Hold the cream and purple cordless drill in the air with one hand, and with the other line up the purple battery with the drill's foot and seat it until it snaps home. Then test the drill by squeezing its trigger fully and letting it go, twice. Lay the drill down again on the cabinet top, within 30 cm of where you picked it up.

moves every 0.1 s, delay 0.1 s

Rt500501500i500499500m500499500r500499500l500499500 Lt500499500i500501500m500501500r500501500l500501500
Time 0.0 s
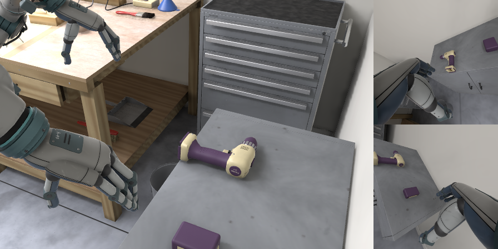C537 R470600339500600500599500515093t515490622i521603619m504605623r487605619l472601598e381575281 L448593442501600500401501485093t515510622i521397619m504395623r487394619l472398598e376591497

R501500501500499500500t500505500i500496501m500495500r500495500l500497502 L503501500500499500500t500488500i500511503m500512500r500512500l500508504
R503501503500497500500 L507502500499497500500
R507503505500495500500t500505500m500495500r500495500 L514505499499495500500t500489500m500511500r500511500
R511505507500493500500t500504500m500496500r500496500l500498501 L522507499499492500500i500504501r500503500l500504502
R515508510500490501500l500498501 L530510498498489499500i500504501m500500499r500502500
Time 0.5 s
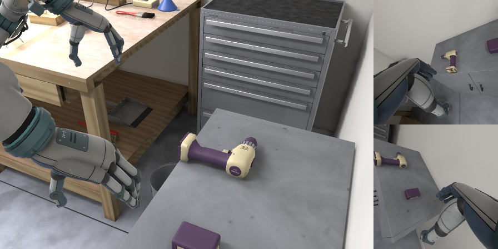C537 R472601342500600500598500522088t515496622i521600620m504599623r488599620l472598600e383575282 L454595442501600498403500478075t515497622i521408622m504408623r488407620l472407602e378589495

R518510512500487501500t500501500i500503499m500499500 L535515498497487499500i500502500m500501500
R520513514499485501500t500511501i500498501m500497500 L539519498497485499500
R521515515499484501500t500501500i500499501m500499500 L541522498497484499500e522496486
R522517516500484501500t500499500 L542525498497485498500e524499485
R522519515500484500500i500497501 L540527498497485498500e522499485
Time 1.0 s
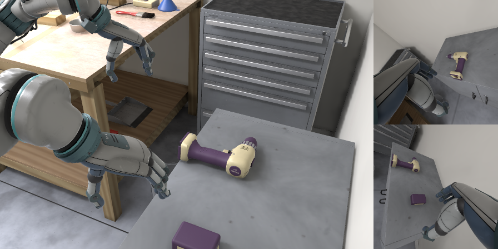C537 R483608350498600498588503548082t515501622i521599621m504596623r488597620l472597601e395579287 L475605441503600493412499452072t515496622i521410623m504409623r488408620l472408603e389586488

R521522515500484500500 L538529498497485498500e523499483
R521523515500485500500 L537530497497486498500e523501482
R521526515500485501500 L537532498497486499500e524504481
R521527515500484501500 L536533498497486499500
R522529516500484500500 L536534498497486498500
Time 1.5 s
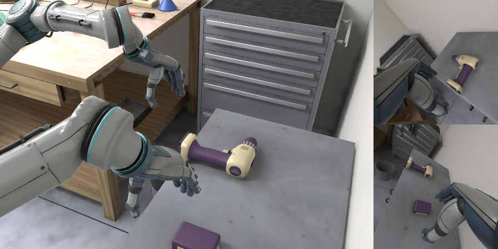C537 R495622358497600497569504572083t515498622i521596621m504597623r488597620l472597601e408588296 L496622440507599489428497430072t515496622i521410623m504409623r488408620l472408603e403586477

R522530515500484500500 L534535498497487498500
R521531515499485501500 L532535498497488499500e524513477
R520530515499485500500 L531534498498488499500e523516476
R518528514500487500500 L528531499498489499500
R515523510500489500500 L522525499498491499500
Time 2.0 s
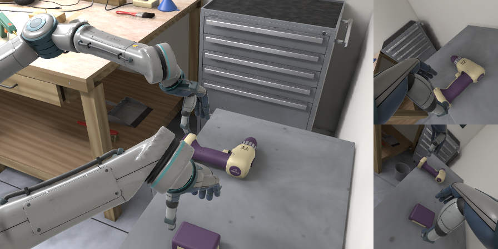C537 R506638366497600495546506588083t515498622i521596621m504597623r488597620l472597601e420600312 L513640440510599486446494416072t515496622i521410623m504409623r488408620l472408603e416593464

R511518507500492500500 L516518498499494498500
R507512505500495500500 L510512499499496498500
R503506503500497500500 L505507500499497499500
R501502502
hold
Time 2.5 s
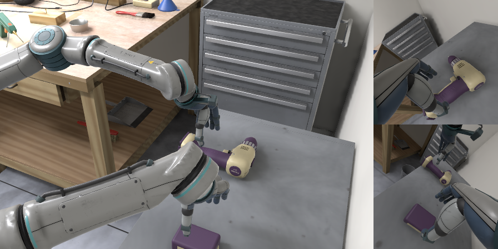C537 R509644369497600495538506592083t515498622i521596621m504597623r488597620l472597601e423605323 L519646439513598485452493412072t515496622i521410623m504409623r488408620l472408603e419596459

hold
R500501499 L500501500
R500506499 L502506499501501500500
R499512499500501501500 L503512499
R499522498501501502500 L504520498501501499500
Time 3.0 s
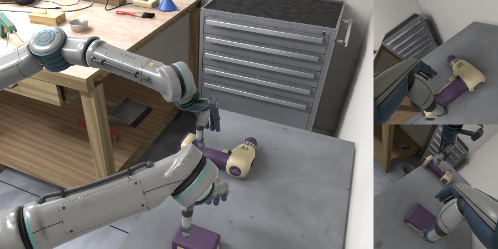C537 R509647369497600495538506592083t515498622i521596621m504597623r488597620l472597601e423606321 L519648439513598486451494413072t515496622i521410623m504409623r488408620l472408603e420597458

R499529498501501502500 L505527497501501499500e505513498
R499531498 L505529496e505516497
R498529498 L504527496
R498523499 L502521497
R499516499e500511495 L501515498
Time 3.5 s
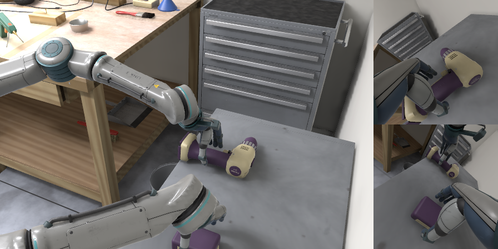C537 R508662368495600495539506592083t515498622i521596621m504597623r488597620l472597601e423612317 L522662437513598487451495413072t515496622i521410623m504409623r488408620l472408603e422604456

R499510500e500508497 L501509499
R499506500 L501506500
hold
R500501500
hold
hold
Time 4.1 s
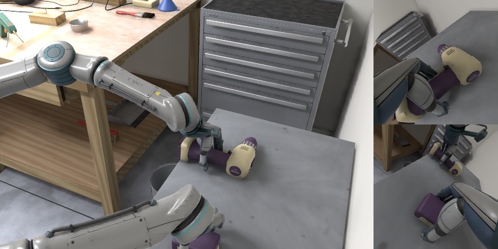C537 R508665367495600495539506592083t515498622i521596621m504597623r488597620l472597601e423614316 L522665437514598487451495413072t515496622i521410623m504409623r488408620l472408603e423605456

Rt500505500i500494501m500494500r500495500l500498501 L500501500t500495500i500506501m500506500r500505500l500505502
Rt500511500i500488502m500488500r500489500l501493503 Lt500489500i500512501m500512500r500511500l500510503
Rm500488500r500489500l501493503 L500502500i500512500m500512500r500511500l500511503
Rt500510500i500486501m500488500r500489500l500491503 Lt500491500i500508500m500512500r500511500l500510502
Rt500507500i500499500m500488500r500489500l500490503 L499502499500500499500t500494500i500506500m500512500r500512500l500508502
Rt500501500m500491500r500489500l500491503 Li500512500m500512500r500512500l500509501
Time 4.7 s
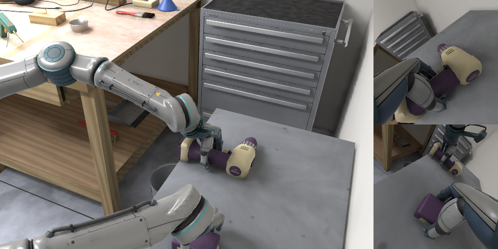C537 R508665368495600495539506592060t515509622i521583623m504583623r488584620l472588605e423614316 L522666437513598487450495413047t515485622i521422623m504423623r488421620l473420607e423605456

Rt501513499i499495500m500498499r500498500l500495501 Lt500502500i500508500m500506500r500506500l500512501
Rt502532494i499483500m500494498r500497499 Lt500505500i500510500m500506500r500506500l500508500
Rt503547486i499475498m500491497r500499499 Li500508499m500506500r500506500l500507500
Rt502543487m501488497r501494499 Ll500505500
Rt503546484i500472495m501483496l500495501 Li500502500m500506500r500506500l499505500
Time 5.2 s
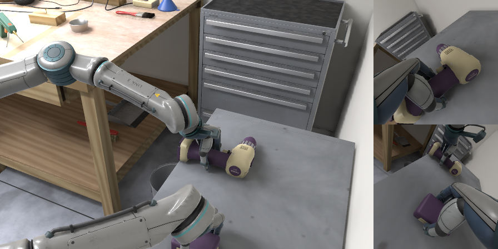C537 R508665367495600495539506592056t516511623i520583623m504582623r487581619l472581607e423614316 L522666437514598487450496413037t515487622i521435623m504436623r488434620l473433608e423605456

Rt502545484 L500500500m500506500r500506500l499504500
Rl500497500 Lm500506500r500506500l499504500
Rr500494499 Lm500506500r500506500l500504500
Rl501497500 Lm500506500r500506500l500504500
Lt500491499i500506499m500502499l500505500
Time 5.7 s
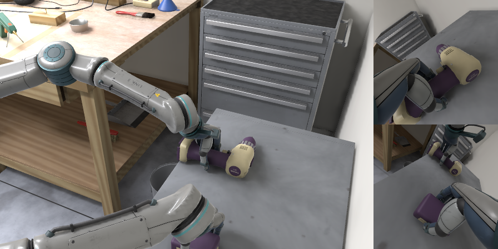C537 R508665367495600495539507592056t516511623i521582623m504581623r488581619l472579607e423614316 L522666437514598487450496413033t515488622i521435623m504445623r488443620l473440608e423605456

Lt502473493i499515496m500505496
Lt504458485i499523493m501509494
Lt505456482i499525491m501511494l501503499
Lt505455481i499527489m501513494r500502500l500504499
R500498500 L500497501t504456481i499528489r500503499l500503499
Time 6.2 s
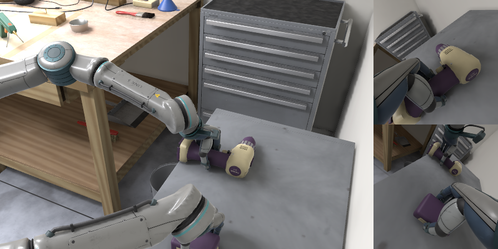C537 R508665367495600495539507592056t516511623i521582623m504581623r487580619l473579607e423614316 L522666437514598487450496413024t516482622i518438622m505447622r488446620l473443607e423605456

R500495500t500546483l500498501 L500495501l499499500
R500489501501501499500 L499491501m503512494r500501500
R499482501502501499500 L499485500
R497478501503503499500 L498479500t503457481l497499500
R496476502506505500500 L498475500499499499500
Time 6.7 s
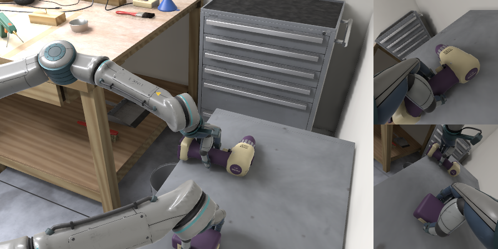C537 R508661368495600497540505592056t516511623i521582623m504581623r487581619l472579607e423611315 L522664437513598487451495413024t516481622i521437623m502448622r488449620l474442607e423603456

R495478504509507500500 L498471500497498498500
R494481506511510499500 L498470499494498498500
R492484507512512499500 L498470498492497498500l497499500e498494506
R491484508513512499500 L499470497491496499500
R491485508514512500500 L499470497490495499500
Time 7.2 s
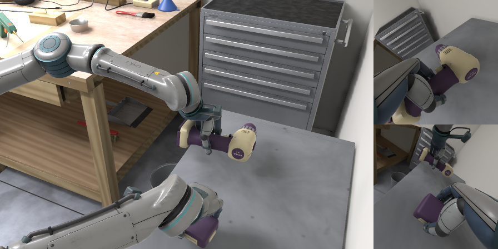C537 R506651372497599516555488582056t516511623i521581623m504581623r487581619l472579607e418608302 L522651436514596477454486412023t516481622i521437623m502448622r488449620l473441607e421600457

R492487507514512500500 L499470497490495498500
R492488507514513499500e488502477 L499472497489495498500
R491488508514513499500 L499473497489495499500
R491489508514512500500 L499475497489495499500
R491489508514512500500t499546483m501484497r501494500l501498500 L499476497490495498500t502458482m504513493l497499500
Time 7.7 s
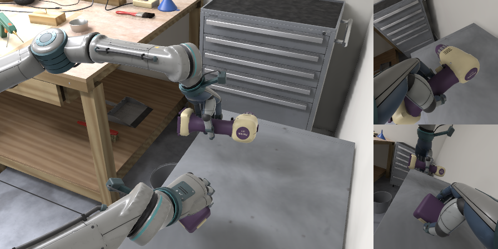C537 R502645377504591542573469561056t516511623i521581623m504581623r487580619l472579607e412608291 L522637434518589459463467413023t516481622i521437623m502448622r488449620l473441607e420596457

R491490508514513499500 L498477497490495498500
R491490509514513499500 L498477497490495498500
R491492509513512500500 L498479498490495498500
R491493510514512500500 L498481497490495499500
R491493510514512499500 L498483497490495499500
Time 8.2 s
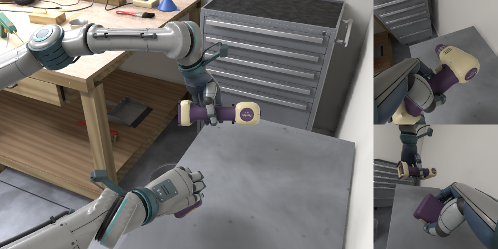C537 R499640383516577561584456533056t515510623i521581623m504581623r488581620l473580607e407596289 L522627431523579443470450419023t516481621i521436623m501448622r488449620l473440607e419594458

R491493509514513499500 L497483497489496498500e499502507
R492493507513514500500 L497484498490495498500e498502508
R493493507513513500500 L497485497490495498500t501458482m504514492l496499501e499499507
R493494508513513499500e500485521 L498486495490495498500e498498507
R492496508514513499500e502491520 L498487495490495499500e498499506
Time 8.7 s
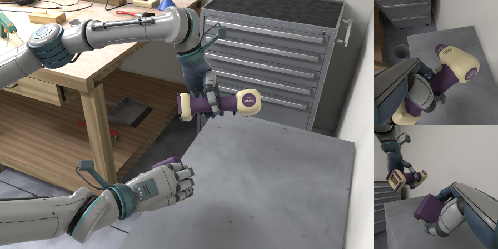C537 R496636388533559574587451500056t514510623i521581623m504581623r488581620l473580607e404576305 L522620429530565430477434429024t516481621i521436623m502448622r488449620l472440607e418595461

R491496510514513499500e503493520 L499488496490496499500m503514493l498503500e498499505
R491495511513513499500t502546482i499474496l500498500 L499489497490496498500
R491495511513513499500 L499490497490495498500m502513493l499504499
R491496511513512499500 L498490496490495499500
R491498511514512500500 L498491495490495499500
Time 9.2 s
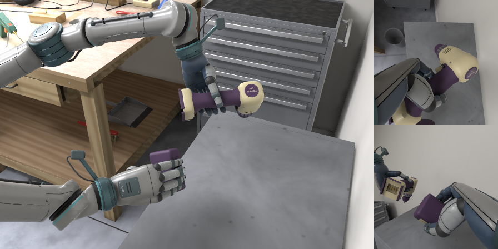C537 R492634394552539576583455467056t514511623i521581623m504581623r488581620l472580607e406574316 L523615426537549421482421442024t517481622i521437623m505448623r488449620l471442608e417595464

R492498510514513500500 L499492496490495498500t499458482i499531488m498511494l499500500
R491498511514513499500 L498493496489495498500
R491497512514512499500 L498493496489495499500
R491497512513512499500 L497494496490496499500t500459483i500531489m500514493l500501500
R492498511513513499500 L498494495490496499500
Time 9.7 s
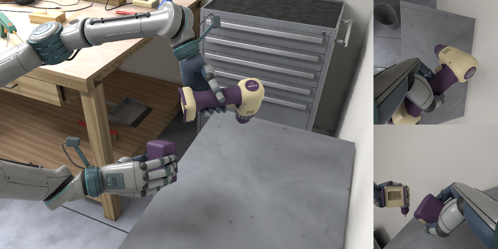C537 R489633399569520569572468438056t514511623i521581623m504581623r488581620l472580607e410576328 L524612424545531416487410459024t515480621i519435623m504447623r488449620l472441607e414597469

R492498512514513499500 L498495495490495499500
R492499512514512499500 L497496496490495498500m496511494l499502500
R492498512514512499500 L497497496490495498500
R491499512514513499500 L497497495490495499500t500458482m497511494l499504499e496509511
R492498511512512499500 L498497495491496499500i498529489m501512494l500505499e498509508
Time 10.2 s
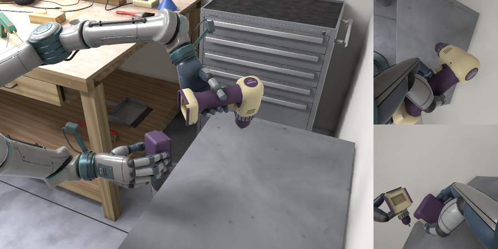C537 R486633405584503554554486417056t514511623i521581623m504581623r488581620l472580607e412581343 L524611421553513416489403478023t515481622i521437623m503448622r488449620l472441608e412601475

R493499510511510499500 L498497496492496499500
R495498508509508499500 L498497497494497499500m503512493l499501500
R496498505506505499500 L497497497496498499500
R496498503503502500500
R497498500502501500500 Li498530488m500511495l499503499
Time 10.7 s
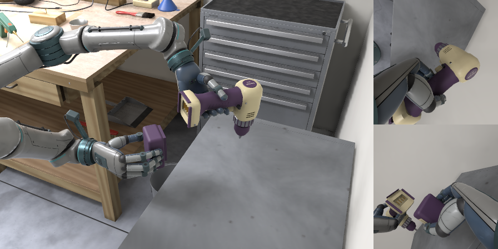C537 R483633409591495540540501408056t514511623i521581623m504581623r488581620l472580607e412584351 L524611420558501419489401491023t516481621i521437623m506448623r488449620l473442608e410603478

hold
Rt503546482i500473496m500483496l499498500
Lm498511494l498500500
hold
L498496499
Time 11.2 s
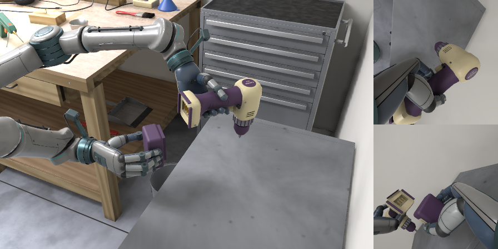C537 R483633409592495540540502408056t515511623i521582623m504581623r488581620l471580607e412585351 L524611420558501419489401491023t515480621i522437623m504448623r488449620l473442607e410603478

R498497499 L497495498i498529489m502513493l499501500
R497497499 L496495499
hold
Li498532487m501512493r500501500l499502500
hold
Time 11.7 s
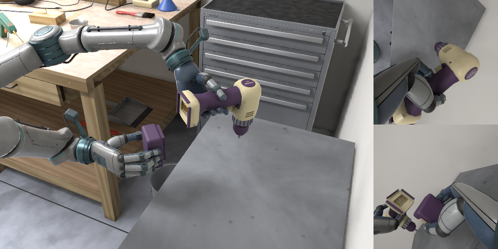C537 R483632409592495540540502408056t515511623i521582623m504581623r488581620l471580607e412584351 L523611419558501419489401491023t515480621i521436623m505448623r488449620l473441608e410603478

hold
R500496500500499500500 Li498529489l499505499
R503492499500498500500l501498500
R509486498501496500500
R514481499501493501500 Li499532487l499502500
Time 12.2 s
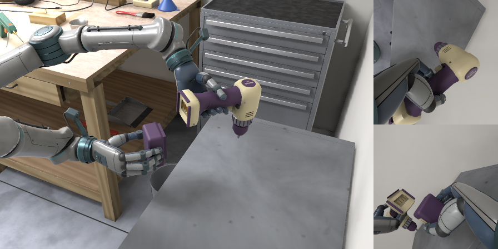C537 R484631409591495541542502409056t515511623i521582623m504581623r488581620l472580607e412583347 L523610420558501419489401491023t516480621i521436623m503448622r488449620l473443607e410603478

R515480499501493502500l500501500
R513482500501495501500r500493500l500497501
R510486502501497500500 Lt499460483i500529489m502511494l500505499
R505491502t504545482l500499500
R501496501l501498500 Li500531488m500510495l500506499
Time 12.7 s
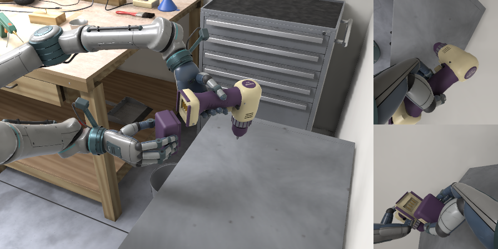C537 R492622410587496550550504413056t515511623i521582623m504582623r487581620l472580607e414583340 L523611419558501419489401491023t516480621i520437623m507448622r488450620l472444608e410603478

Lt497459483i500529489m497509496
R498498500 Li499531488
Rl500502500 Li500530489m500510495l500504499
Rt502545482l500497501
hold
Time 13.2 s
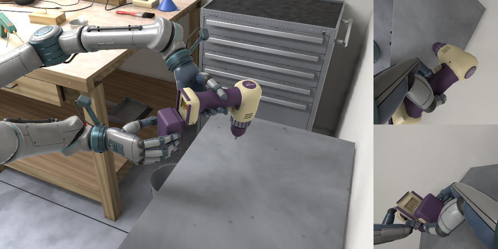C537 R493622410587496549550504413056t515511623i521582623m504582623r487581620l472581606e414583340 L523610419558501419489401491023t517481621i520437623m505448622r488450620l473446607e410603478

Rl500499500
R497496500500501502500l500498500
R496494501500501503500
R496493501500501503500
R496494501500502503500
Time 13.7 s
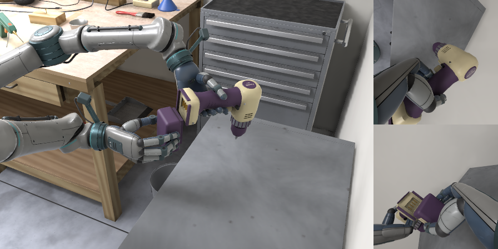C537 R492621410587499549549506413056t515511623i521582623m504582623r487581620l472580607e413582340 L523611419558501419489401491023t517481621i520437623m504448622r488450620l473446607e410603478

hold
hold
R498498499500500500500 Lt496459482l500503499
R500497500
R501496500
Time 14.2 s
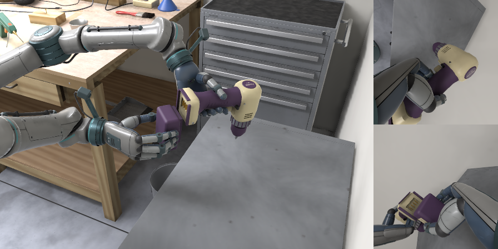C537 R492620410588502547547507412056t515511623i521582623m504582623r487581620l472580607e413582340 L523611419558501419489401491023t516480621i520437623m504448622r488450620l473446607e410603478

R502496501
R504496501
R504496502
R503495502
R501491501
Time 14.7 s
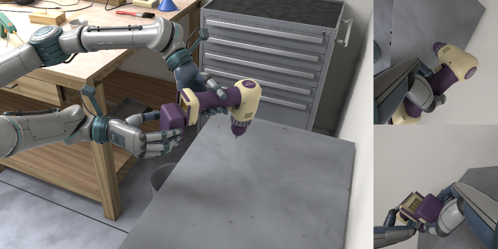C537 R495619411588502547547507412056t515511623i521582623m504582623r487581620l472580607e414583340 L523611419558501419489401491023t516480621i520437623m504448622r488450620l473446607e410603478

R500488499
R500485498
R500484499
R500484499
R500485499
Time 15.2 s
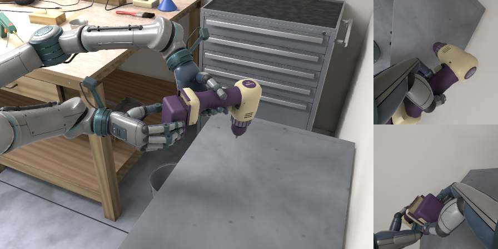C537 R496613411588502547547507412056t515511623i521582623m504582623r487581620l472580607e413581339 L524610420558501419489401491023t516480621i520437623m504448622r488450620l473446607e410603478

R500487499
R499489500
R499490500
R500491499t501545482r501493499l500497501
Lt495459482i499530488l498502500
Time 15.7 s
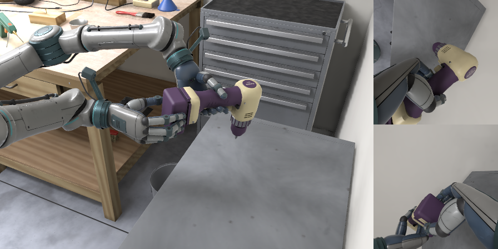C537 R496609411588502547547507412056t515511623i521582623m503582623r487581620l472580607e412579338 L524610420558501419490401491023t517481621i520437623m504449622r488450620l474447607e410602478

hold
R499497500t502545482l500498500
R498500500
R497503500
R496505500
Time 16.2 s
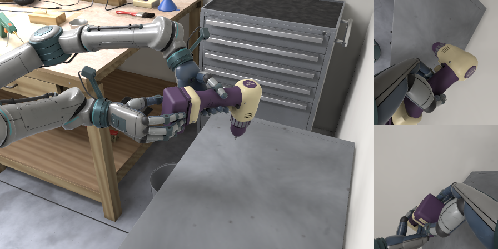C537 R496609411588502547547507412056t514511623i520582623m503582623r487581620l472580607e412579338 L523610419558501419490401491022t516480621i521438623m504449622r488450620l472446607e410603478

R496505500
R496504500
hold
hold
R497500499
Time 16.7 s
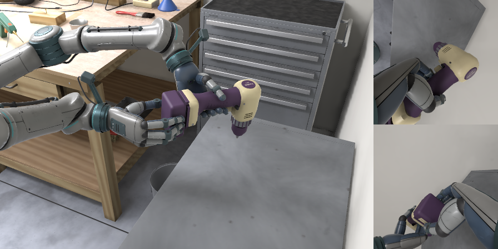C537 R495611411588501547547507412056t515511623i521582623m504582623r488581620l472580607e412580338 L523611419558501418489401491022t515480621i521438623m504448622r488450620l472444608e410603479

hold
hold
R498496500 Lt496459483m501509496l500505499
R499493500t500538489i500479498m501487498r500495500
Rt500513498i500493500m500496499r500498500l500499500
R498496499t500499500i500501500m500501500r500501500l500501500
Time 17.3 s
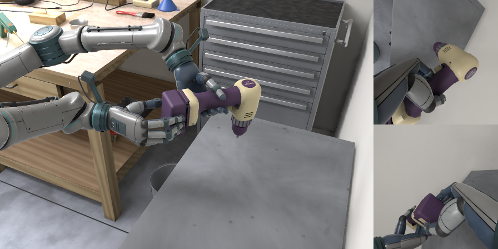C537 R496610411588501547547507412056t515511623i521582623m504582623r487582620l472580607e412580338 L523610420558501419489401491023t515480621i521438623m505448623r488450620l473444607e410603478

Rt500497500i500503500m500503500r500503500l500503499
Rt501495499i500505500m500505500r500505500l500504499
Rt501488498i500513498m500513499r500513500l500512496
Rt501492499i501513498r500509500l500509497 Li498530488l500506498
Rt500497500i501508499m500504500r500505499
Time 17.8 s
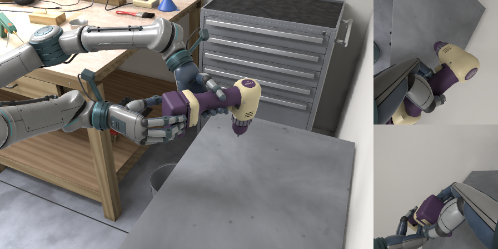C537 R496610411588501547547507412075t515502622i521592622m504592623r487591620l472589604e412579338 L523611419558501418489401491023t514481621i522438623m506448623r488449620l473443608e410603478

R497499499t500503500i500498500l500502499 Lt498459483r500503498l500508498
R492499497i500495501 Ll499501500
R487499494i500495501
R482499490499498498500 L496494499t500459483i499529488r501504498l499504499
R478500488499496497500l501499500 L495492499500501500500
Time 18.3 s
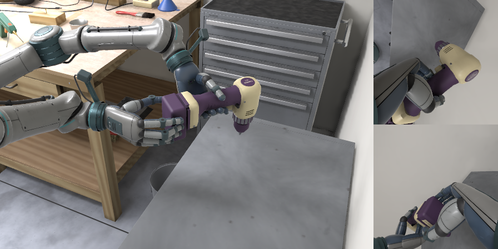C537 R492610409588501548547507412075t515503622i521592622m504593623r487593619l472593603e410577335 L523611420558501419488401490023t512481621i521438623m506447623r487450619l473440608e410603479

R479500488499493495500 L493490499500502500500
R482502489499490492500 L491489499499503500500t502459483i499529488l499504499
R487504491499488490500l500499501 L489487499499504500500
R492504493498486490500e501503481 L489486499499505500500
R494504494497485490500 L489484499498505499500t503459484m499510495l497503500
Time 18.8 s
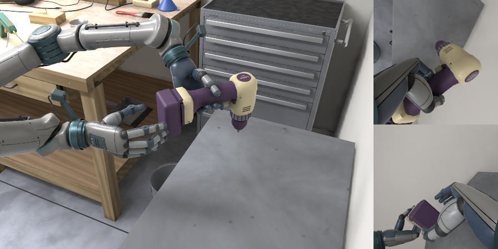C537 R484611404578492562562497422074t515503622i521592622m504592623r487593619l473591603e409574325 L520607419554498416487401494022t512480621i521439622m506447623r487450619l474441607e408602480

R494505493498485489500l500501500 L489485499498505499500
R494504493498485489500 L488486498499505499500
R494503493497485490500 L488485499499505499500t504459483l498507499
R497502494497485490500 L488485499498505500500l498509498
R501503496496484490500 L487484499498505500500
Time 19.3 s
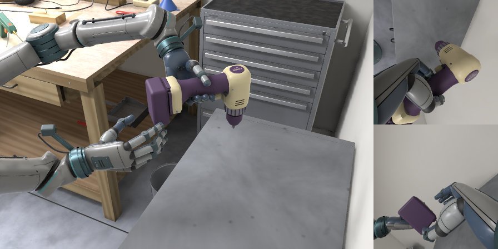C537 R481613402557483580578481440074t515503622i521592622m504592623r487593619l473592603e409576318 L515601419547494412485401499022t513481621i521439622m504448623r487450619l472440608e407602482

R507502500496484490500 L487484499498506499500r501503499l499508498
R511500504496485490500 L488484499498506499500l498505499
R516500507495485490500 L487484499498506499500
R520500508494485490500 L486483499498506499500l497503499
R522499507494485491500 L486482498498506499500
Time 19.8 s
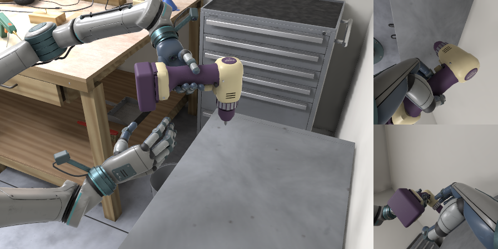C537 R486615404524483595587460470074t515503622i521592622m504592623r487593619l473592603e413584315 L508593418536488407483402506022t514481621i520439622m504448623r488451619l472444608e405602484

R521499506494486492500 L487483498498506499500e500504500
R519498504495488492500 L487484499498506499500e500503500
R517498503496489493500 L489487500498505500500l497498500
R512498503497492495500 L492488500499503500500
R506498502497496497500 L494492499500502499500
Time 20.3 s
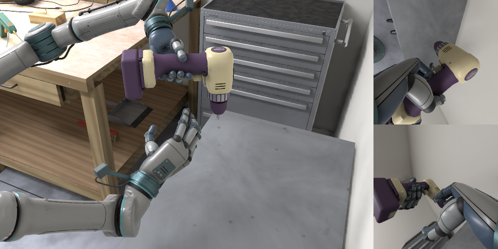C537 R496615407498490600584446496074t515503622i521592622m504592623r487593619l473592603e418591321 L502586418526483405482402513022t514480621i520438622m503448623r488450619l473443607e405603484

R502498500498498499500 L495494498
R499498499 L497496499500501500500t505460484l496501500
L498496499
L498497499501500501500
L498496499
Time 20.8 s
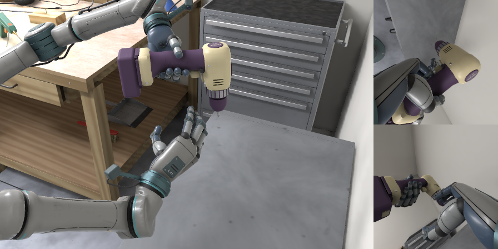C537 R498615408495493600583445500074t515503622i521592622m504592623r487593619l473592603e418591322 L501585417525482405482403514022t513480621i521439622m503448623r488450619l473441607e405603484

hold
hold
Rt516510502i500509498m500503500
Rt542531497i502525491m500520498r500509499l499503499
Rt555557481i504538480m500535492r498526492l495511494 Lt506460484l495501500
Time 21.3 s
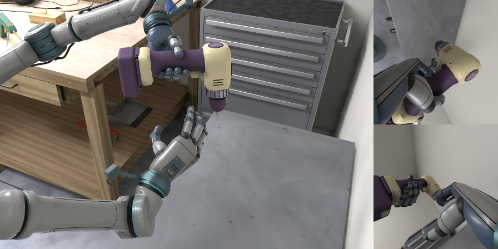C537 R498615408495493600583445500073t523507623i521596621m504594623r487593619l472592603e418591322 L501585417525482405483402514022t513480621i521439622m503448623r488450619l473441607e405602484

Rt540574462i505538474m501547479r497535485l492518489
Rt502575454i504525479m501538476r496534480l490522483
Rt488549467r497520486l492519482
Rt482526483i500502498m500506494r498510491l496508492
Rt490505499i500495505m500493507r499505496l499502497
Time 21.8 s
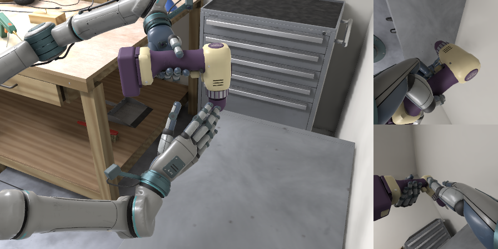C537 R498615408495493600583445500029t564599576i527639594m504647599r483635600l461618584e418591322 L501585417525482405483402514022t514480621i521438623m503448623r488450619l472441608e405602484

Rt493494509i501489511m500457524r501482513l500493507
Rt490485516i502481516m500407510r504431519l505463519
Rt482480516i503482514m501395474r508397488l514427507
Rt479483511m502424452r508412459l518421479
Ri500490505r505453456l510446467
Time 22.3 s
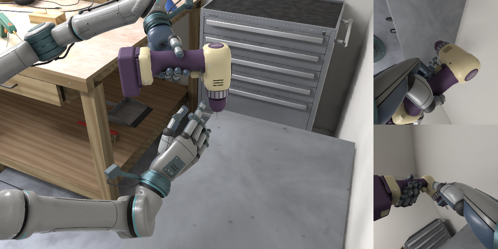C537 R498615408495493600583445500000t544586592i529619611m505545604r488552609l473566602e418591322 L501585417525482405483402514022t514480621i521438623m503448623r488450619l472441608e405602484

Rt492497501i500495503r502488476l508479473
Rt498497501m500499494r500497491l506497490 Lt507460484
R498498501i500497501r500499493l502498495
R499497506501499498500r500500495l502499496
R500496512501499497500r500500497
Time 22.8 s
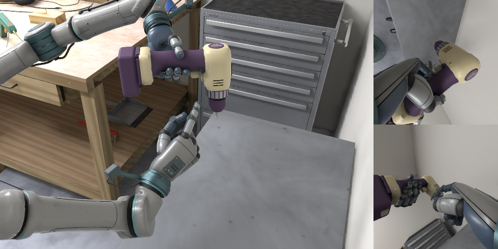C537 R498615408495492600583444500000t533578595i529611616m506529574r492526570l480529568e419592323 L501585417525482405483402514022t515480621i521438623m503448623r488450619l472441608e405602484

R500495520501498497500l501500498
R500493525501498496500l501500498
R498492527
R497491523500499498500
R497489515l501500499
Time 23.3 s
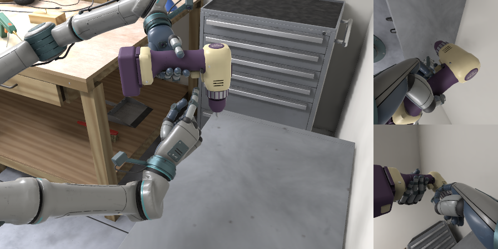C537 R498612420492491599580440502000t533578595i529610616m506529574r492526568l481528565e420595331 L501585417525482405483402514022t515480621i521438623m503448623r488450619l472441608e405602484

R497486508
R497484503
R497483501
R497485500 Lr500503499l497502500
R497488500i503503499
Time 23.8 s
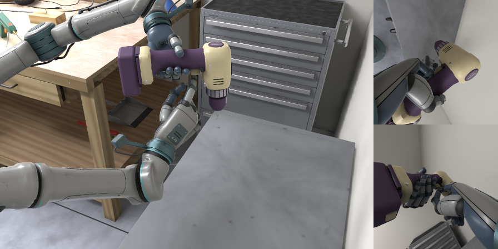C537 R497605424491491599580440502000t533578595i526607617m506529574r492526568l481528565e419591332 L501585417525482405482403514022t514480621i521439622m503448623r488450619l472441608e405602484

R497491500 L498499499500500501500
Ri504506498 Lt506459484r500501499l497504499
Ri506506498
Ri507507497
Ri508507497 Lr501502499l497502500
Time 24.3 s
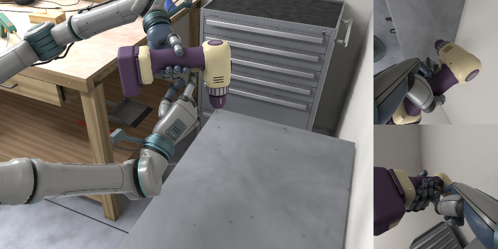C537 R497604424491491599580441502000t533578595i523605618m506529574r492526568l481528565e418590332 L501585418525482405482403513022t514481621i521440622m504448623r487450619l472442608e405602484

Ri509507497
Ri510508496
Ri511508496 Lt508458483m501508496l497505499
hold
Ri512510494
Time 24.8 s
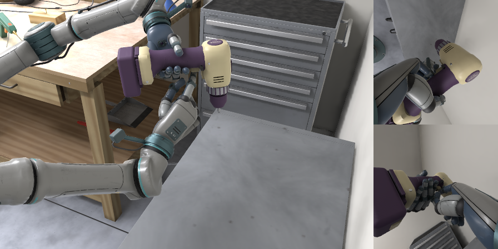C537 R497604424491491599581441502000t533578595i524606618m506529574r492526568l481528565e418590332 L501585417525482405482403513022t514481622i521440622m504449623r488450619l472441608e405602484

Ri513511494
hold
Ri514512493
Ri515512493
Ri515512493
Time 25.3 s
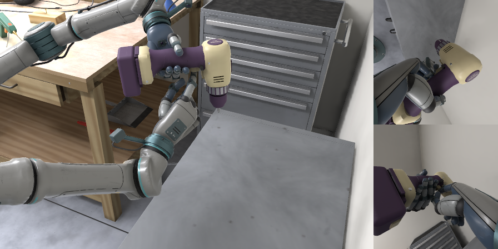C537 R497604424491491599581441502000t533578595i525607617m506529574r492526568l481528565e418590332 L501584417525482405482403513022t514481622i521440622m504449622r488450619l472442608e405602484

Ri516512493
Ri517512493
Ri517512492
Ri518512492
R498497499i517511492
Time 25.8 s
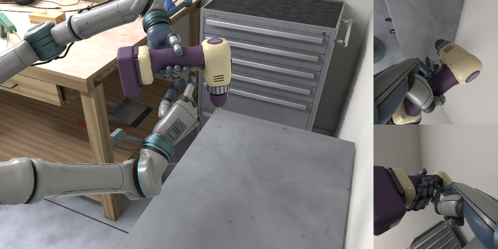C537 R497604424491491599581442502000t533578595i527608617m506529574r492526568l481528565e418590332 L501584417525482405481403513022t514482622i521441622m504449622r488450619l472442608e405602484

R498501499i517511492
R498506499i517509492 L499502500t509457482i498526489r500501500l497503499
R498511498i516509492
R498515497i514509492
R498517497500501497500i513508493 Ll496501500
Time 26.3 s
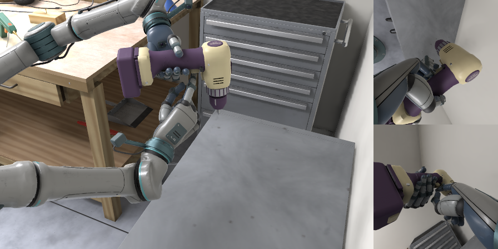C537 R497608424491491599581441502000t533578595i534612614m506529574r492526568l481528565e420593333 L501585417525483405482402513022t515481622i522440622m504449622r488450619l473442607e405602484

R498516498
R498513498i507506495 Lt507459483r500502499
R498509499i504507495
Ri502506497
Ri499502499
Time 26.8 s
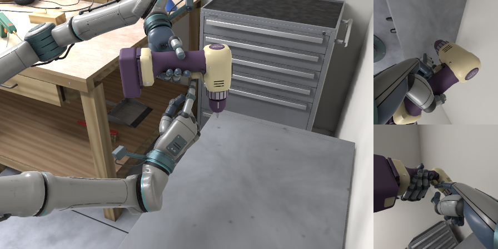C537 R497614423492491599579439501000t533578595i543618609m506529574r492526568l481528565e421596333 L501586417525482405483402514022t516480621i523438623m504448623r487450619l473441608e405603484

Ri497500501
Ri495498502
Ri492493505 Lt505461485r500501500l496503499
Ri492493505
R497501500i492493504
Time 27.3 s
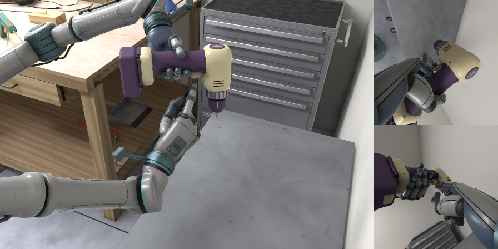C537 R497614423492491599579439501000t533578595i536616612m506529574r492526568l481528565e421596333 L501586417525482405483402514022t517480621i523438623m504448623r487450619l473442607e405603484

Ri494496503
Lr500499500l496500500
hold
Lr500501500
R499498500 Lt504461484r501506497
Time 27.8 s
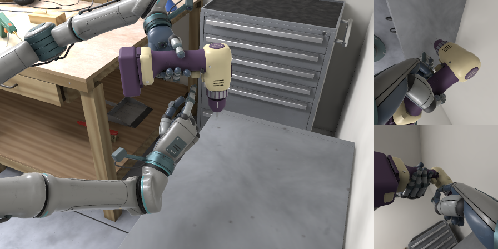C537 R497615423492491599579439501000t533578595i529611616m506529574r492526568l481528565e421596333 L501585417525482405483403514022t516480621i523438623m503448623r487449619l473441607e405603484

R499495500500499500500
R499492500500499501500 Lr501503499
R499488501500499502500
R498486501
R498485501500499501500
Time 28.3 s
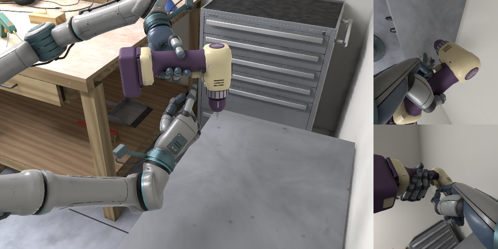C537 R497611423490491599581441503000t533578595i529611616m506529574r492526568l481528565e420594333 L501585417525482405483403514022t516480621i523438623m503448623r487450619l473441607e405603484

R498486500
R498486500i500501499
R497486500i502501499 Li497530488r500502499
R497487501i503501499
R498490501i504503499
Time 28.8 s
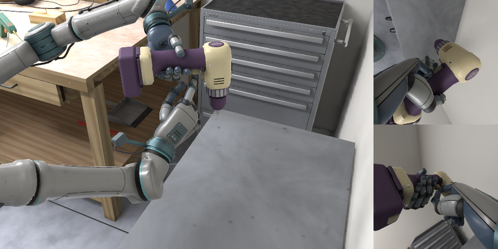C537 R497605424490491599581442503000t533578595i525608617m506529574r492526568l481528565e418590333 L501585417525482405482403514022t515480621i522438623m503448623r487450619l473441607e405602484

Ri504504498
R498495500i505505498 Lt507459484r501503498
hold
Ri506507497
Ri507507497 Lr501504498
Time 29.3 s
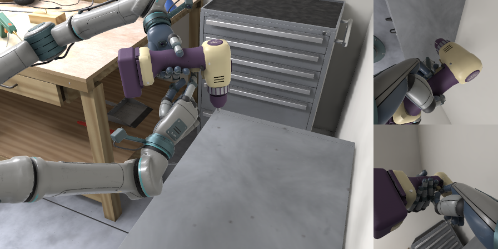C537 R497604424490491599582443503000t533578595i524606617m506529574r492526568l481528565e418590333 L501585417525482405482403513022t514481621i521440622m504448623r487450619l473441607e405602484

Ri508508496
Ri509509496
Ri510509496
Ri510509496
Ri511510495
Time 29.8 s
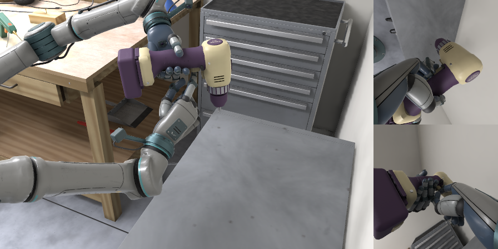C537 R497604424490491599582443503000t533578595i525607617m506529574r492526568l481528565e418590333 L501585417525482405482403513022t513481622i521440622m504449622r488450618l473441607e405602484

Ri512511494
Ri512511494 Lt509458483r501503499
Ri513512493
Ri514512493
Ri514512493
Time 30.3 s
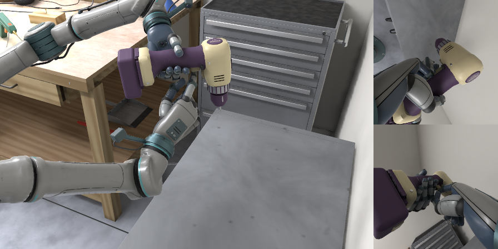C537 R497604424490491599582443503000t533578595i526608617m506529574r492526568l481528565e418590333 L501585417525482405482403513022t514481622i521440622m504449622r488450619l473441607e405602484

Ri515512492
hold
Ri515511492
Ri515512492
Ri516512492 Lt510457483m501507497l495502500
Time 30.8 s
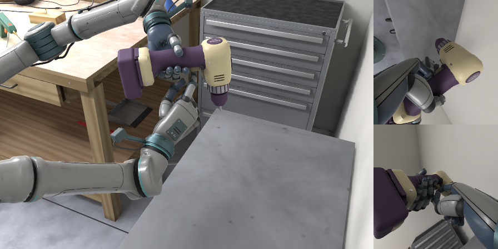C537 R497604424490491599582443503000t533578595i527608616m506529574r492526568l481528565e418590333 L501585417525483405481403513022t513481622i521440622m504449622r488450619l473441607e405602484

hold
hold
Ri515512492
hold
hold
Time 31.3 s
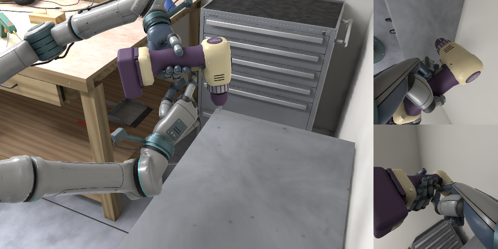C537 R497604424490491599582443503000t533578595i528609616m506529574r492526568l481528565e418590333 L501584417525483405481403513022t514482622i521441622m504449623r488450619l472440608e405602484

Ri516512492 Lt511457482i499526489m501506497l496503499
Ri516513491
hold
Ll496501500
Ri516511491
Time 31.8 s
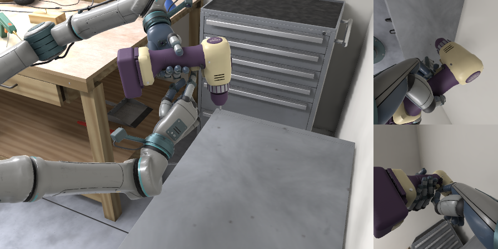C537 R497604424490491599582443503000t533578595i529609617m506529574r492526568l481528565e418590333 L501584417525483405481403513021t514482622i521441622m505449623r488450619l473441607e405602484

hold
Ri516512491
Ri516513490
Ri516514490
hold
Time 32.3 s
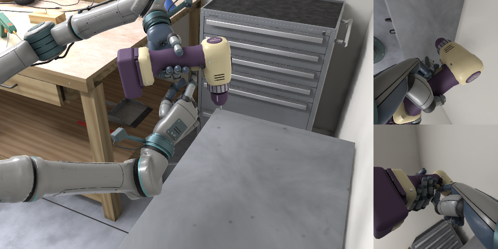C537 R497604424490491599582444503000t533578595i529609616m506529574r492526568l481528565e418590333 L501584417525483405481403513021t514482622i521441622m505449623r488450619l473440607e405602484

Ri516512492
hold
hold
Ri516514490
Lt512457482m500505497r500502499l495503500
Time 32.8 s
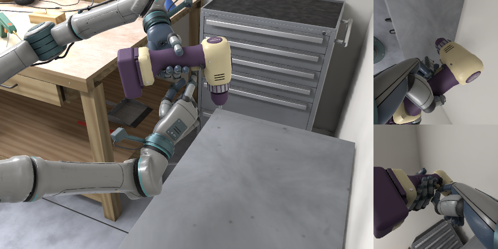C537 R497604424490491599582444503000t533578595i529609616m506529574r492526568l481528565e418590333 L501584417525483405481403513021t514482622i521441622m505449623r488450619l473440607e405602484

hold
Ri517514489
hold
Ri517515489 Lm500505498l497504499
hold
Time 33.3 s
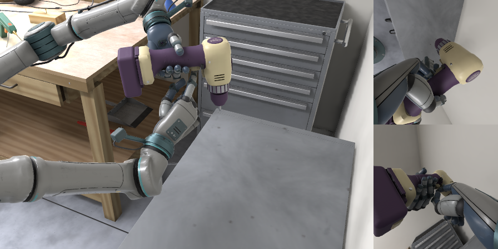C537 R497604424490491599582444503000t533578595i529609616m506529574r492526568l481528565e418590333 L501584417524483405481403513021t516482622i521441622m504449622r488451618l472441608e405602484

hold
hold
Ri517515488
hold
hold
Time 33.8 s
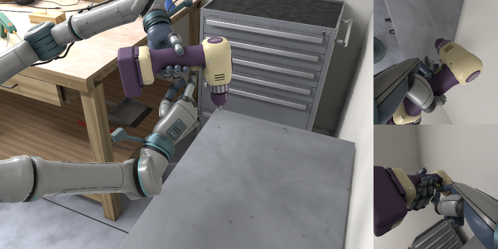C537 R497604424490491599582444503000t533578595i529610616m506529574r492526568l481528565e418590333 L501584417524482405481403513021t515482622i521441622m504449622r488451618l473442607e405602484

hold
Ri517516488
hold
hold
hold
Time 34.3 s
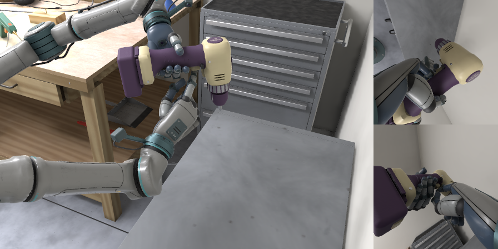C537 R497604424490491599582444503000t533578595i529610616m506529574r492526568l481528565e418590333 L501584417524482405481403513021t515482622i521441622m504449622r488451618l473442607e405602484

hold
Ri517516487
Lt510456482r500501500l497502500
hold
hold
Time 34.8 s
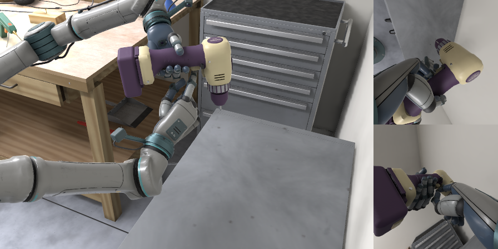C537 R497604424490491599582444503000t533578595i529610616m506529574r492526568l481528565e418590333 L501584417524482405481403513022t515482622i521441622m504449622r488450619l473441608e405602484

R498496499i516516486 Ll497504499
R498498499
R498502498i516517486
R498509497e504509497
R498515496500500497500i515515487
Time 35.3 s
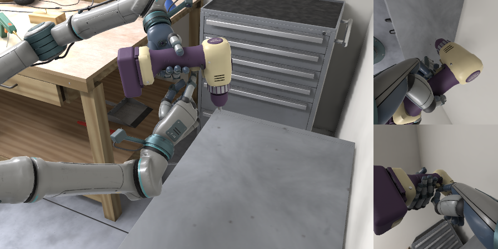C537 R496605424489491599582443504000t533578595i531612614m506529574r492526568l481528565e419591333 L501585417524483405481403513022t516481622i521441622m504449622r488450619l473442607e405602484

R499518493i513514488
R499519490i512511490 Lt508459483i499529488m501506497l496502500
R497518484i510507493
R497514478i502502498 Lt505460484l497501500
R496509471i491492508 L498492498502501499500t502462485i499530488l498502499
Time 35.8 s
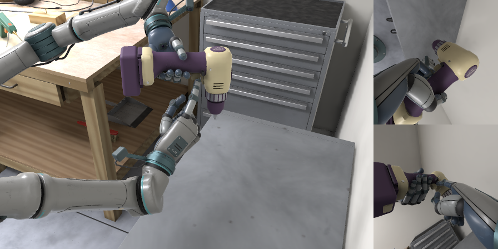C537 R497613418490491599581441503000t533578595i545626603m506529574r492526568l481528565e420595329 L501587418525482405483402514021t521479621i521437623m504448623r488451619l472443607e405603484

R492505466i488490509 L499495496504503498500
R487500462i490487510 L501498494507505497500
R482497460i492492506 L502501493511506495500t502462485i499531488l499501500
R478495457i495495503e485485465 L504502492514508493500
R475495456i497497502e483486463 L504504491515509493500
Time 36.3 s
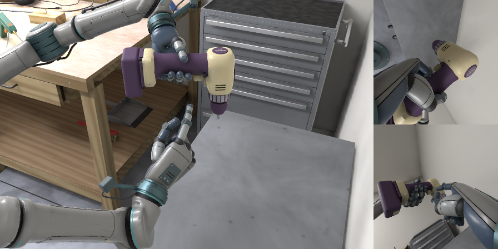C537 R492614398490491599581441503000t533578595i531612615m506529574r492526568l481528565e415588314 L502588416516493402478403503021t519478621i521437623m504448623r488451619l473443607e410600478

R475495456 L504506490515510493500t502462485i499530488
R475495457 L504508490516510492500
R476495460 L503511491516510492500
R478495462 L502512491516509492500
R483496471 L502513491516509493500t501462485i498531487r500502499l500503499
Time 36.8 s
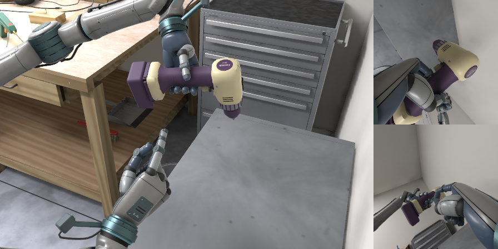C537 R480612375490491599581441503000t533578595i529610616m506529574r492526568l481528565e404581296 L505595411499520402464409482021t518478621i521437623m504447623r488450619l473442607e416596466

R488497481 L502514491516510492500i498530488m500508496
R494499491 L502517491516510492500
R497500498 L501518491516509492500e505503488
L502518491516509492500t501462485i497528489l500502500e504504489
L502518491516510492500e503501488
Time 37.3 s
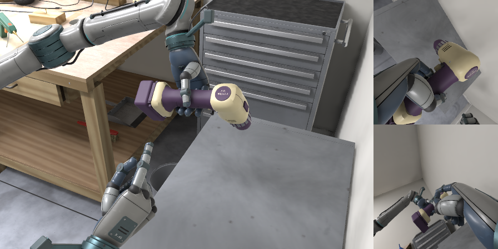C537 R477611367490492599581441503000t533578595i529610616m506529574r492526568l481528565e401581293 L507607406486547413447422466021t517479621i522438623m503448623r487450619l473442607e420596458

L503518491516510492500e502499487
L504519490516509492500t501462485i497530487m502508496l500504499
L506519490516509492500
L506520491516510492500
L506521490516510492500i497529488m500507497
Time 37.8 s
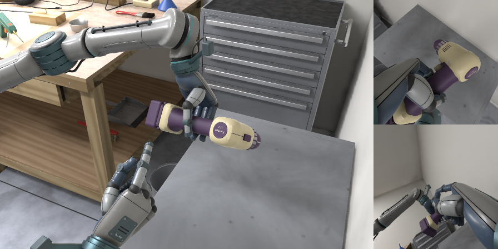C537 R477611367489492599581441504000t533578595i529610616m506529574r492526568l481528565e401581293 L510621401480572434431441458021t517479621i522439622m505448623r487450619l474441607e422597450

L506521490516509491500
L507522490516509491500
L506523490516510491500t500462485m501509496
L506525489516510491500e503509490
L506525489515509491500
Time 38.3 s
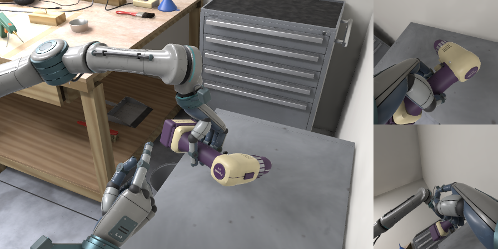C537 R477611367489492599581441504000t533578595i529610616m506529574r492526568l481528565e401581293 L514636396481590461416464459021t517479621i522438623m504447623r487450619l474441607e425600443

L505522490514508492500
L503517492512507493500
L502510495509505494500
L500505497506503496500
hold
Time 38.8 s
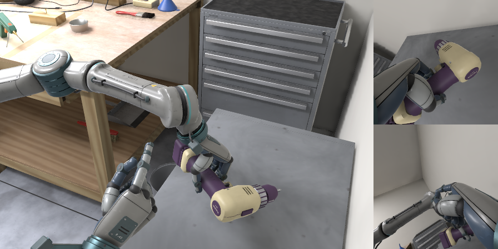C537 R477611367489492599581441504000t533578595i529610616m506529574r492526568l481528565e401581293 L517648393486597482409480464021t517479621i522439622m505448623r487450619l474441607e426603439

L499496500
hold
L499494500501500498500
hold
hold
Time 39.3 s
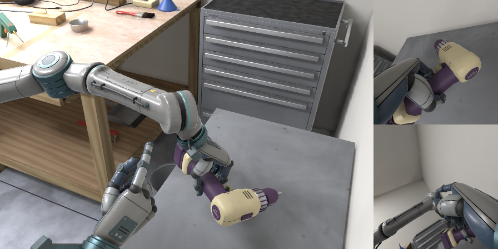C537 R477611367489492599581441504000t533578595i529610616m506529574r492526568l481528565e401581293 L518650392487598484408483465021t517479621i522439622m505448623r487450619l474441607e426603439

L498494501500500498500
hold
R498498500
R498497500
hold
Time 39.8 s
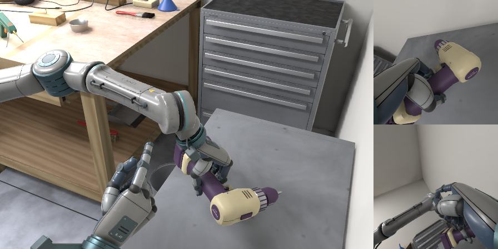C537 R477611368489492599581441504000t533578595i529610616m506529574r492526568l481528565e401580293 L518650393488598484408483465021t516479621i522439622m505448623r487450619l474441607e426603440

hold
hold
L499498500
L499503500501501498500
L498509500501502497500
L498513501500502497500
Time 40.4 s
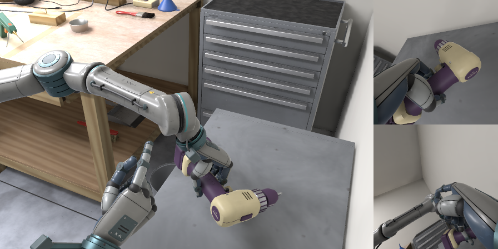C537 R477611367489492599581441504000t533578595i529610616m506529574r492526568l481528565e401580293 L518652392489598485407484466021t516479621i522439622m505448623r487450619l474441607e426604441

L498516501500502497500t499461485m500508496l499503499e501509509
L498515501501502497500
L498513500501502497500
L498509500500502497500t501461484m501509495l498502500
L498505501
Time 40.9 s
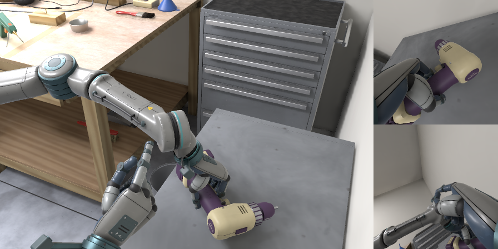C537 R477611368489492599581441504000t533578595i529610616m506529574r492526568l481528565e401581293 L518663393492599485406488470021t515480622i522439622m504448623r487450619l473441607e426608445

L498502501
L498499500i498527489m500507497r501503499
L499497499
hold
Li498529488m501508495l499504499
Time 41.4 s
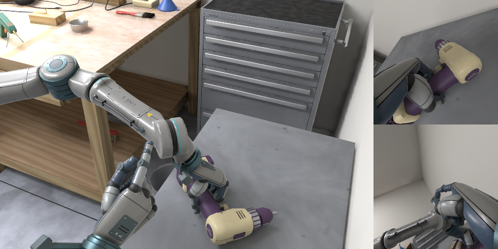C537 R477611368489492599581441504000t533578595i529610616m506529574r492526568l481528565e401581293 L518666393492599485405488470021t515480621i521439622m504448623r488450619l473440607e426609445

hold
hold
Li497527489m500506498l498503500
hold
L499494501
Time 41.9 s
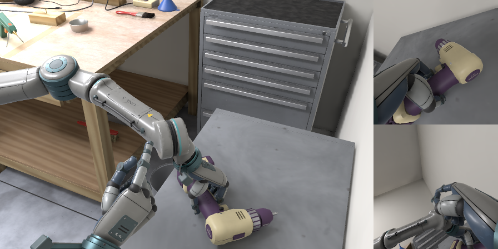C537 R477611368489492599581441504000t533578595i529610616m506529574r492526568l481528565e401581293 L518666393492599485405488470022t515480621i522440622m505448623r488450619l473440608e426609445

Lm500507497l499505499
hold
hold
L499498500500500500500t501478495i498514496m500504498r500501499l499502500
Lt500499500i500499500m500499500r500499500l500499500
Lt500502500i500498500m500497500r500498500l499497500
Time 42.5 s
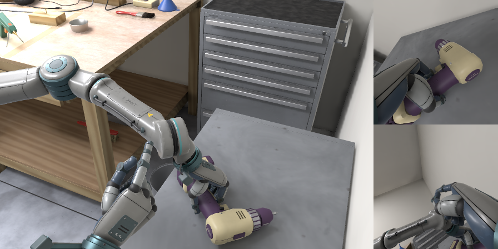C537 R477611367489492599581441504000t533578595i529610616m506529574r492526568l481528565e401581293 L518666393492598484405487470023t515481622i522439623m504448623r488450619l473440608e426609445

Lt499502499i501498500m500496500r500496500l499496500
Ll500498500
Lr500499500l500499500
Lt500487499i498507499m500505498r500501500l500505500
L499500500t502471493i498515496m500510496r500503499l499508500
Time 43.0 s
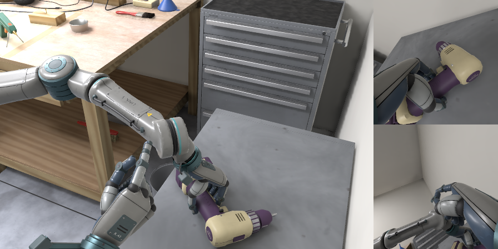C537 R477611367489492599581441504000t533578595i529610616m506529574r492526568l481528565e401581293 L518666393492598484405488470031t515486621i523435623m504443623r488446619l473437608e426609445

Lt504457484i498523492m500514493r501505498
Lt505454480i498525491m501514493r501506498l501503500
Lt504459483i498519493m502511494r501504498l501504499
Lt501466488i496515495m502507496r500502499
L500497499t499482496i496508498m499504498r500501500l498502500
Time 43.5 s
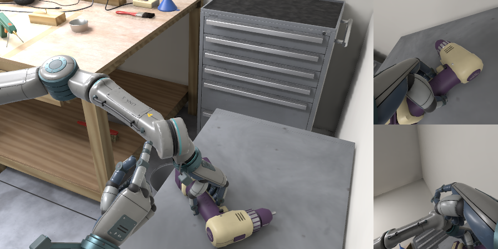C537 R477611368489492599581441504000t533578595i529610616m506529574r492526568l481528565e401581293 L517666393492598485405488470026t518483622i524439622m505446623r488448619l474441608e426609445

L500497500t499501500i502502500m498502499r500501500l500502500
Lt499504500i503500500m499500500r500498500l499497500
L499497500t499505499i502499499m499497499r500495500l499496500
L499497500t498508499i501490500m499484500r500486500l499487500
L499497500t497519499i500476500m498463499r500467501l499468495
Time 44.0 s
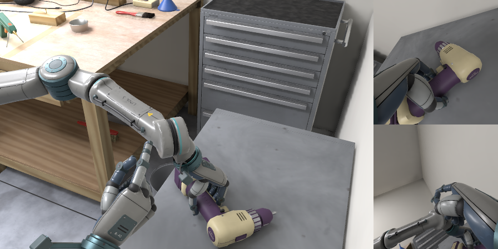C537 R477611368489492599581441504000t533578595i529610616m506529574r492526568l481528565e401581293 L518665393492598484405488470034t518488622i525434623m503443623r488444619l473438608e426609445

Lt497518500i497470498m501468500r500469501l499473496
L500499500t498508500i497480498l500483496
L500499500t499497500i496493498m502492499r500487499l500493497
L500498500t500494500i498500500m501497500
L500497500
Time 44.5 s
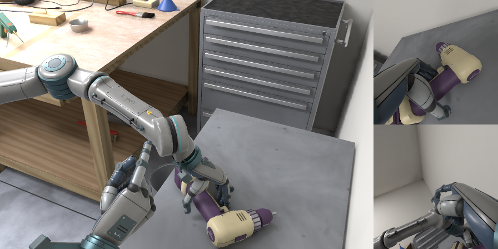C537 R476611368489492599581441504000t533578595i529610616m506529574r492526568l481528565e401581293 L517664393492599485405488470079t515501622i522407622m503408623r488409620l472409603e426608445

L500497500l500500501
L500498500
L500498500
Ll500499500
L500499500
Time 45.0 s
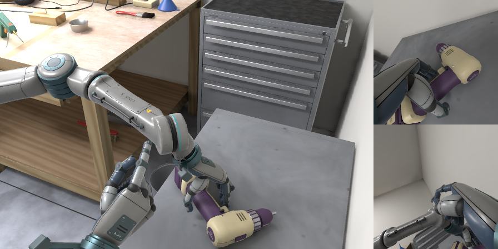C537 R476611367489492599581441504000t533578595i529610616m506529574r492526568l481528565e401581293 L517663393492599485405488470077t515498622i522407622m504407623r488406619l472408603e426608445

L500499500
hold
L500497500
L501493501
L501487502
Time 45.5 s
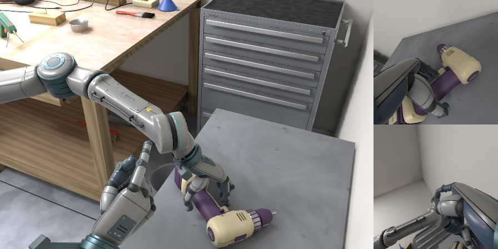C537 R476611367489492599581441504000t533578595i529610616m506529574r492526568l481528565e401581293 L517661393492598485405488470077t515498622i522407622m504407623r488406619l472407603e426607445

L501481503
L502473503e499493499
L503466503e498491497
L502461503e498487494
L502457503e497486492
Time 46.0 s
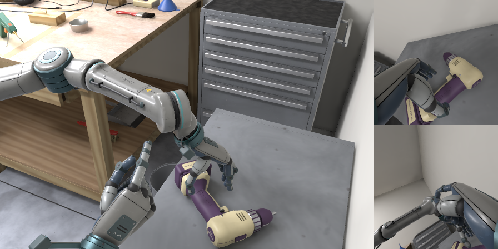C537 R476611368489492599581441504000t533578595i529610616m506529574r492526568l481528565e401581293 L518646395492598484405488470077t515498622i522407622m504407623r488406619l472407603e425602444

L502463503
L501474502
L501485501
hold
hold
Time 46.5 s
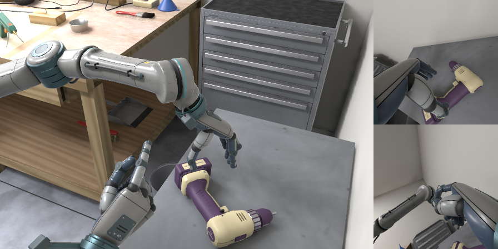C537 R476611367489492599581441504000t533578595i529610616m506529574r492526568l481528565e401581293 L519633396492598484405488470077t515498622i522407622m504407623r488406619l472407603e424598440

hold
hold
hold
L501502501
hold
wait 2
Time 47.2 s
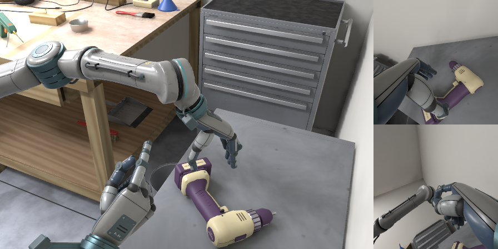C537 R476611367489492599581441504000t533578595i529610616m506529574r492526568l481528565e401581293 L519634396492598485405488470077t515498622i522407622m504407623r488406619l472407603e424598440

hold
hold
hold
hold
hold
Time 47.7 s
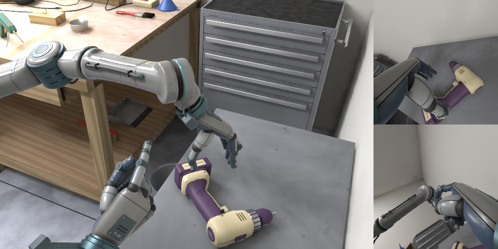C537 R476611367489492599581441504000t533578595i529610616m506529574r492526568l481528565e401581293 L519634396492598485405488470077t515498622i522407622m504407623r488406619l472407603e424598440

hold
hold
hold
hold
hold
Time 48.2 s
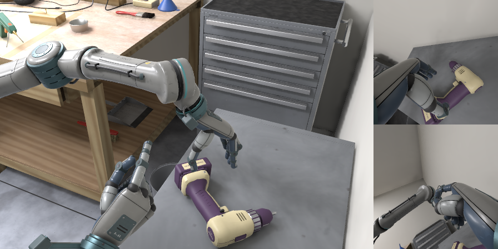C537 R476611367489492599581441504000t533578595i529610616m506529574r492526568l481528565e401581293 L519634396492598485405488470077t515498622i522407622m504407623r488406619l472407603e424598440

done
